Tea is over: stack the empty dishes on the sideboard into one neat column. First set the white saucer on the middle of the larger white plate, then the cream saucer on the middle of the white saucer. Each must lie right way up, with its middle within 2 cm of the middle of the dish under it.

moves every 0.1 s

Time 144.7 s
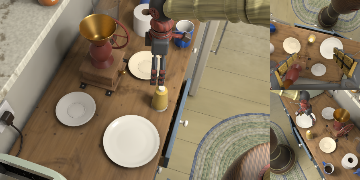C557 R521711414500600500495500400132e590597349

R501500499500500500460
R496505497498504502460
R489513496496509506460
R485518495494513508500
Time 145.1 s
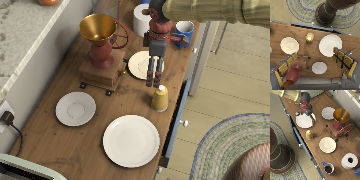C557 R518715413495600496486496401130e589598351

R484518495494514509500
R484517495493515509460
R484517494493515510460
R483518494493514510460
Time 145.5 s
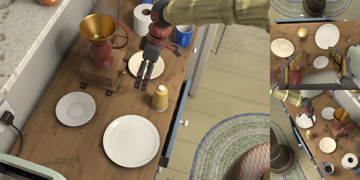C557 R510722411480597489466482407097e587600355

R484518494494514510460
R483517495494515510460
R483517495493515510460
R484518495493515509460
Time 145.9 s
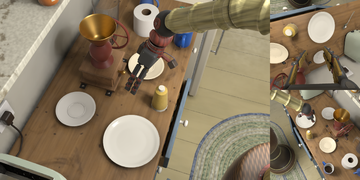C557 R503730410465592485451468419061e585603358

R484518495493514509461
R484517495494514510500
R484517495494515510500
R484516495493515510500
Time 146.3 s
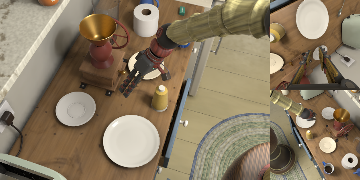C557 R495737408450585485440454435026e583607362

R483517496493515510500
R483517496494515509500
R484517495494515509500
R484517495494515510500
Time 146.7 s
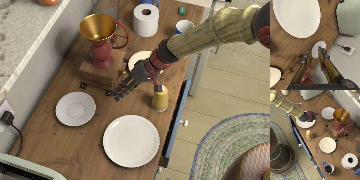C557 R488743407438578489435442452026e580612364

R484517495493515510500
R484517496493515509500
R484518497494515509500
R485519497494515510500
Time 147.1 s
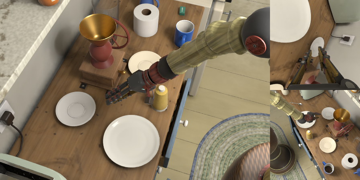C557 R480752406426567497436428475026e576620365

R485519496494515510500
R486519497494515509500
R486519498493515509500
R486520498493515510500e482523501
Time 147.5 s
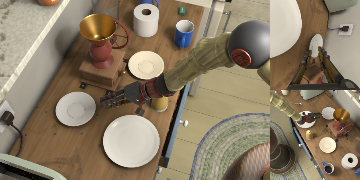C557 R473760405418557508443418497026e570629365

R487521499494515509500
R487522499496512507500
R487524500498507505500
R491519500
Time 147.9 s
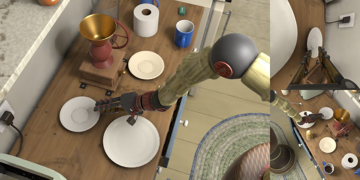C557 R468768406415551516450414509026e563640366

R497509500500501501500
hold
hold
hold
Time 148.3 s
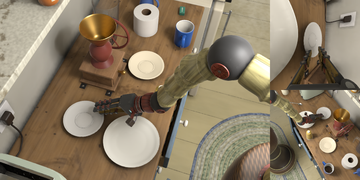C557 R467770406415550517451413510026e561642367

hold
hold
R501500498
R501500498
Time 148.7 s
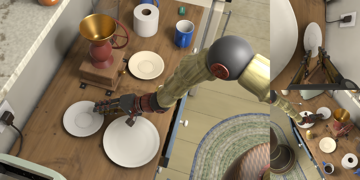C557 R467771406415550517451413510026e561642366

hold
hold
R502494501500492500500
R504489504500484500500
R507487508500481500500
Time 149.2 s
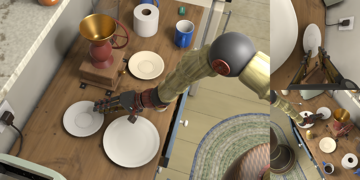C557 R467769406414550511450413506026e563641370

R508490509500480500500
R507493510500480500500
R508499510500480499500
R508505509500480499500
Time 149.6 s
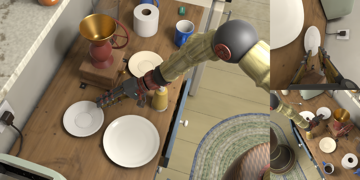C557 R470765411415551483450414490026e567643381

R508509508500480499500
R507512507500481500500
R506512506500482500500
R505508502500489500500
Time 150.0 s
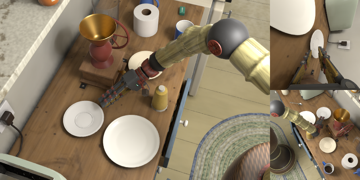C557 R473770414424551460455414476026e566652391

R502502500500496500500
hold
R501500498
hold
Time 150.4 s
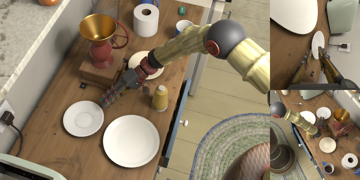C557 R473770414426551457455414474026e566654392

hold
hold
R502500499
hold
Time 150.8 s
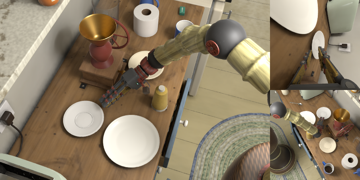C557 R473771415426551458455414474026e566654392

hold
hold
R499506497
R496513495
R493517493
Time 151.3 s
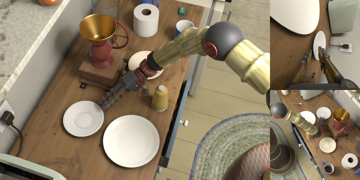C557 R472774414426552457455414474026e565656393

R490515492499500502500
R489510491498500504500
R488505491498501505500
R490502492498501504500
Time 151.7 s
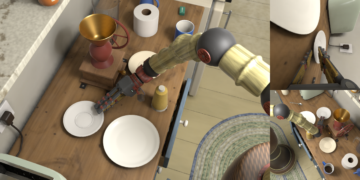C557 R467778411423547456459412476026e561662393

R492501493498500503500
hold
hold
R501500499
R501500499500500501474
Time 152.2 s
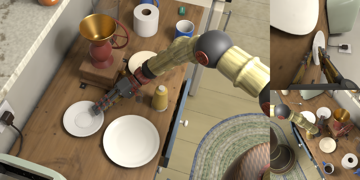C557 R465778409422544456461410478026e560664392

hold
hold
hold
hold
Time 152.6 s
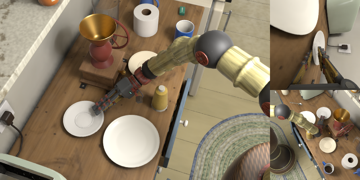C557 R465778409422544455462410478020e560664393

hold
hold
hold
hold
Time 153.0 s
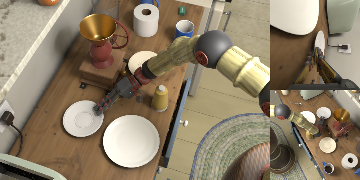C557 R465778409422544455462410478004e560664393

hold
hold
hold
hold
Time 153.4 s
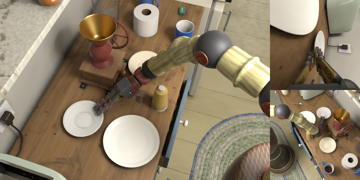C557 R465778409422544455462410478003e560664393

hold
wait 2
R501499499
hold
hold
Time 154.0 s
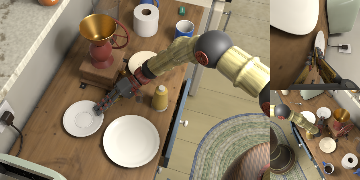C557 R465778409422544456462410478003e560664392

R502490498
R504480497
R506469495500502500500
R511464491500504500500
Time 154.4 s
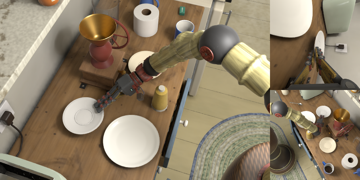C557 R466769408421545458461411479003e562657390

R516460486500505500500
R522462480499505500500
R529469476499506500500
R536479473500506500500
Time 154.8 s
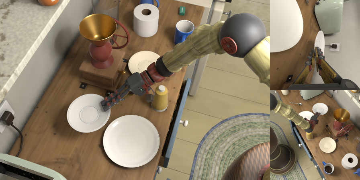C557 R477754400418545466458411482003e570638381

R541492473500506500500
R543503474499506500500
R544513476499506500500
R543517478500506500500
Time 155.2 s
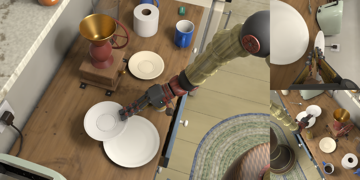C557 R495756390415546474456411487003e579630374

R543520478500506500500
R542520478500506500500
R538521480500505500500
R532520483500504500500
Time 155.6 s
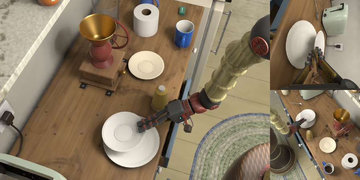C557 R512765382413546482455411490003e585632374

R523519487500503500500
R516516490
R509509494
hold
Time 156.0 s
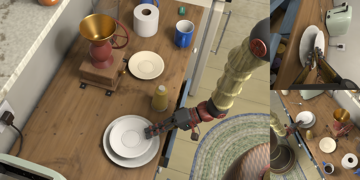C557 R517770379413546484454411491003e587636376

hold
hold
R500506500
R500512501499500501500
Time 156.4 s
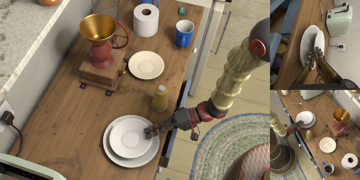C557 R517771379413547484454412491003e587636376

R500514500
R501512500500500500510
R501507499
Re495501507
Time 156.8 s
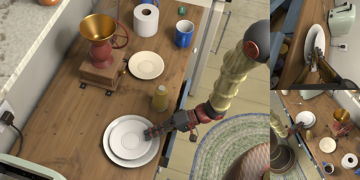C557 R517776379413547483454411492004e585641379

hold
hold
R501500499
R501500499500500499500
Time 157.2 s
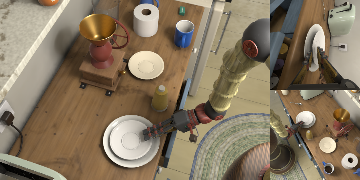C557 R517775379413547483454412492016e585641380

R501500499502500493500
R502500499503500486500
R505498499503500483500
R508497499503500483500
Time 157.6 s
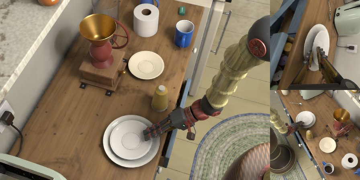C557 R518775379424563485438422489016e584632373

R510496501503500484500
R511496502503500486500
R512494502502500490500
R512494501501500495500
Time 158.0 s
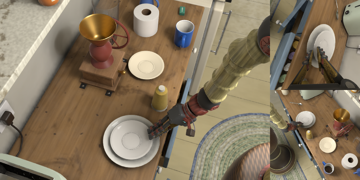C557 R522773380436576488425435486016e585622366

R508496500
R504500499
hold
hold
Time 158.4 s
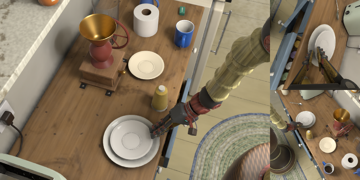C557 R523772380436576488425435486016e586620365

hold
hold
R509491502500501501510
R518481507500502502500
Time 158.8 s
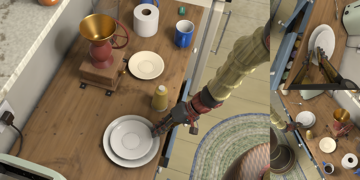C557 R525770381436576489425435487016e588619365

R526474516501503504500
R529474525500505506500
R529476534500506507500
R527480540500507507500
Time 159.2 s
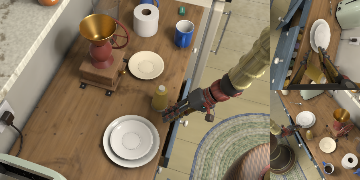C557 R536760391430571493430429491026e600613365

R525482544500507507500
R525484544500507507500
R522488547501507507500
R518493549501507507500
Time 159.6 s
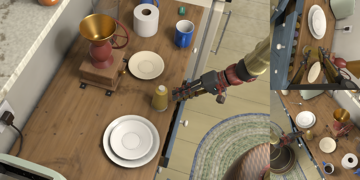C557 R547752414421562502438421499026e611614371

R512500551500507507500
R507506552500507507500
R502511552501507507500
R499514552501507507500
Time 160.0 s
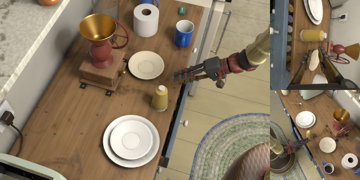C557 R549755436416553509447415504026e614623384

R498515551501507507500
R498516551501508507500
R496519548501508507500
R494522543501507506500
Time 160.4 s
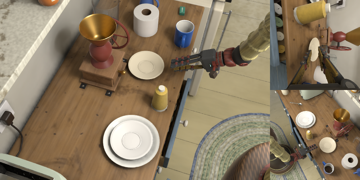C557 R548762458412545517456411509026e615637397

R492525530501505504500
R490523517501503502500
R493515505
hold
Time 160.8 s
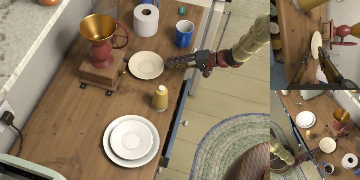C557 R545770465412542520459409510026e613648404

Re499497508
R501500499
hold
R500501500
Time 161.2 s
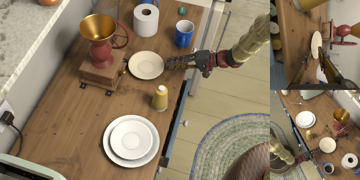C557 R545770465412542521459409510026e612648405

R498506499
R494513500
R490517501
R488517502
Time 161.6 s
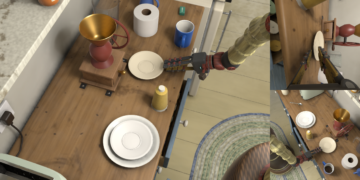C557 R541776466412542521459409510026e610652407

R486511502
R485505502500501500500
R487501502
R490501501
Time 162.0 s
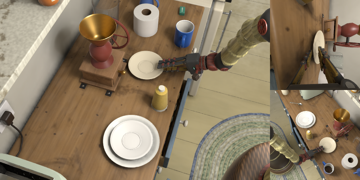C557 R535778467412542521459409510026e606655408

R495501501
hold
R501500499
R501500499500500500474
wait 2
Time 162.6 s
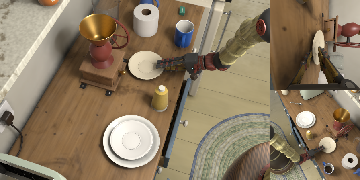C557 R534778468412542521459409510025e605655408

hold
hold
hold
hold
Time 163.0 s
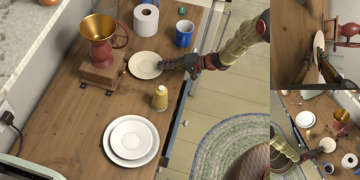C557 R534778468412543521459410510009e605655408

hold
hold
hold
hold
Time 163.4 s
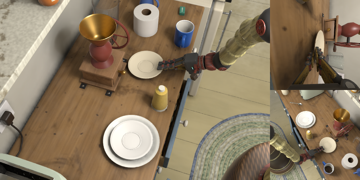C557 R534778468412543521459410510004e605655408

hold
hold
hold
R501490497
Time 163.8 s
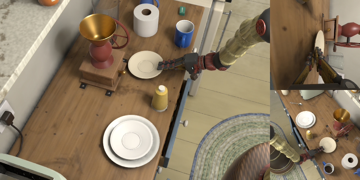C557 R534778468412543521459410510003e605655408

R501479496
R501467494501499500500
R502460490501498501500
R504454486500496501500
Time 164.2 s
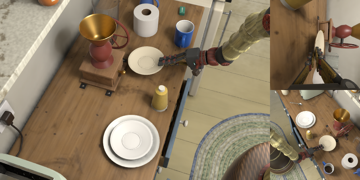C557 R534766465412543521458410509003e606645402

R507452482500495500500
R507453477500494500500
R506457471500494500500
R501464463500494500500
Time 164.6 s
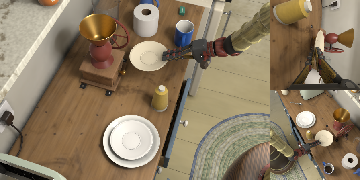C557 R537746456411544514456410506003e609628391

R494470457500493500500
R488479452500493501500
R485485450499493501500
R484489449499494500500
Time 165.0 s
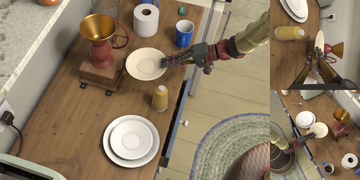C557 R533737439411545507455411502003e608618379

R485490449500494500500
R485496448500494500500
R486503449500493500500
R488515452500493500500
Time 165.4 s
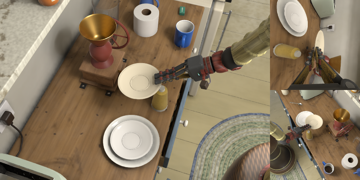C557 R525734415411546499454411498003e605612368

R490526456500494500500
R493535460499494500500
R495538463499494500500
R495539464500494500500
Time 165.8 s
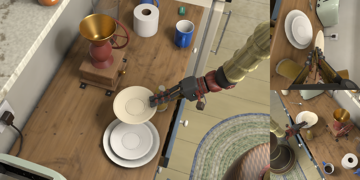C557 R521746400412547492453412495003e599619371

R495539464500494500500
R496535465500495500500
R496530467500496500500
R497522473
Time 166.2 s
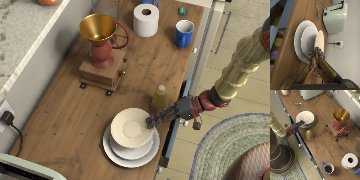C557 R518763384413547485453412491003e591630375

R498515479
R500508488
hold
hold
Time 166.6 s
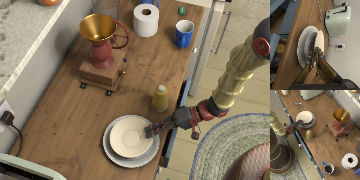C557 R517767378413547484453412491003e588633374

hold
hold
hold
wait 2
R501501499
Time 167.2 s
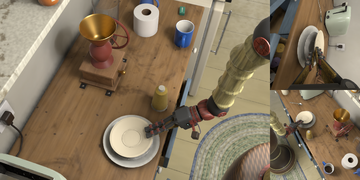C557 R517767378413548484453412491003e588633374

Re491497510
Re491496510
R500500499
R500502499
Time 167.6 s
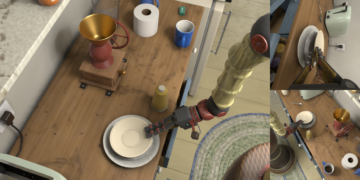C557 R517768379414548484453412491003e586633376

R501507500
R501510500500500501500
R500510501
R500507501500500501510
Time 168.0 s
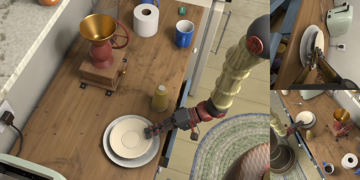C557 R517771379413547484454412491003e585636378

hold
R501501499500500500500
R501500498
Re497499504
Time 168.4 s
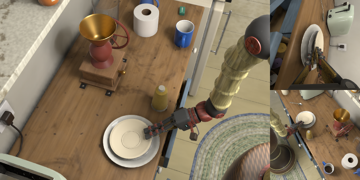C557 R517772379413547484454412491004e585637379

hold
hold
hold
R501501499501500496500
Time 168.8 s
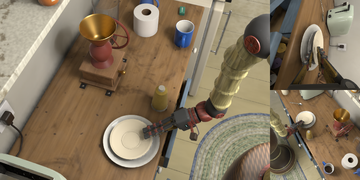C557 R517772379413547484454412491016e584637379

R501501499502500489500
R503499499503500484500
R507498499503500483500
R510497501503500484500
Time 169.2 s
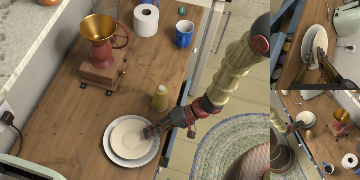C557 R517772379424564486437423488016e584627371

R511497501503500485500
R511497502503500488500
R512497501502500493500
R515492502
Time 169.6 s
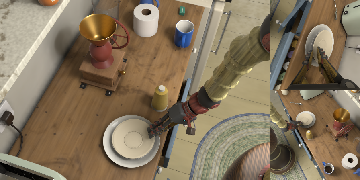C557 R521770380435576488426434486016e586619365

R518482502
R523470503500500500540
R528461503500499500540
R529459504500499500540
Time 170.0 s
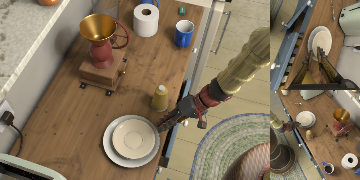C557 R531758382436576489425435485016e596609360

R526464504500500500540
R518476502499500500540
R508489500499500500534e506491494
Re499496500
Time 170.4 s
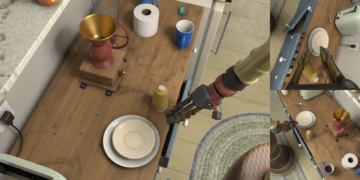C557 R539747383436576489425435486043e605601353

hold
hold
hold
R502500498
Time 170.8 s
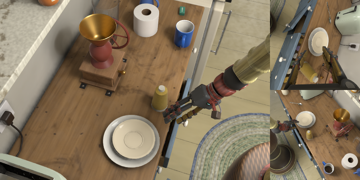C557 R539747384436576488425435486060e604600354

hold
hold
hold
hold
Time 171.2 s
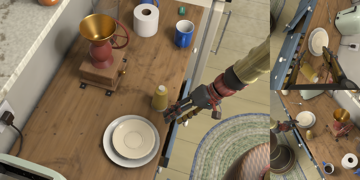C557 R539747383436576488425435486060e604600354

hold
hold
hold
hold
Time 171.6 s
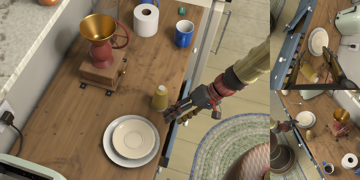C557 R539747383436576488425435486060e604600354

hold
hold
hold
hold
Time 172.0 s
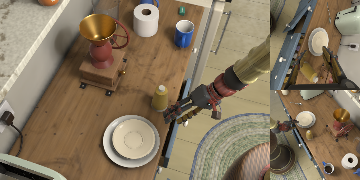C557 R539747383436576488425435486060e604600354

done
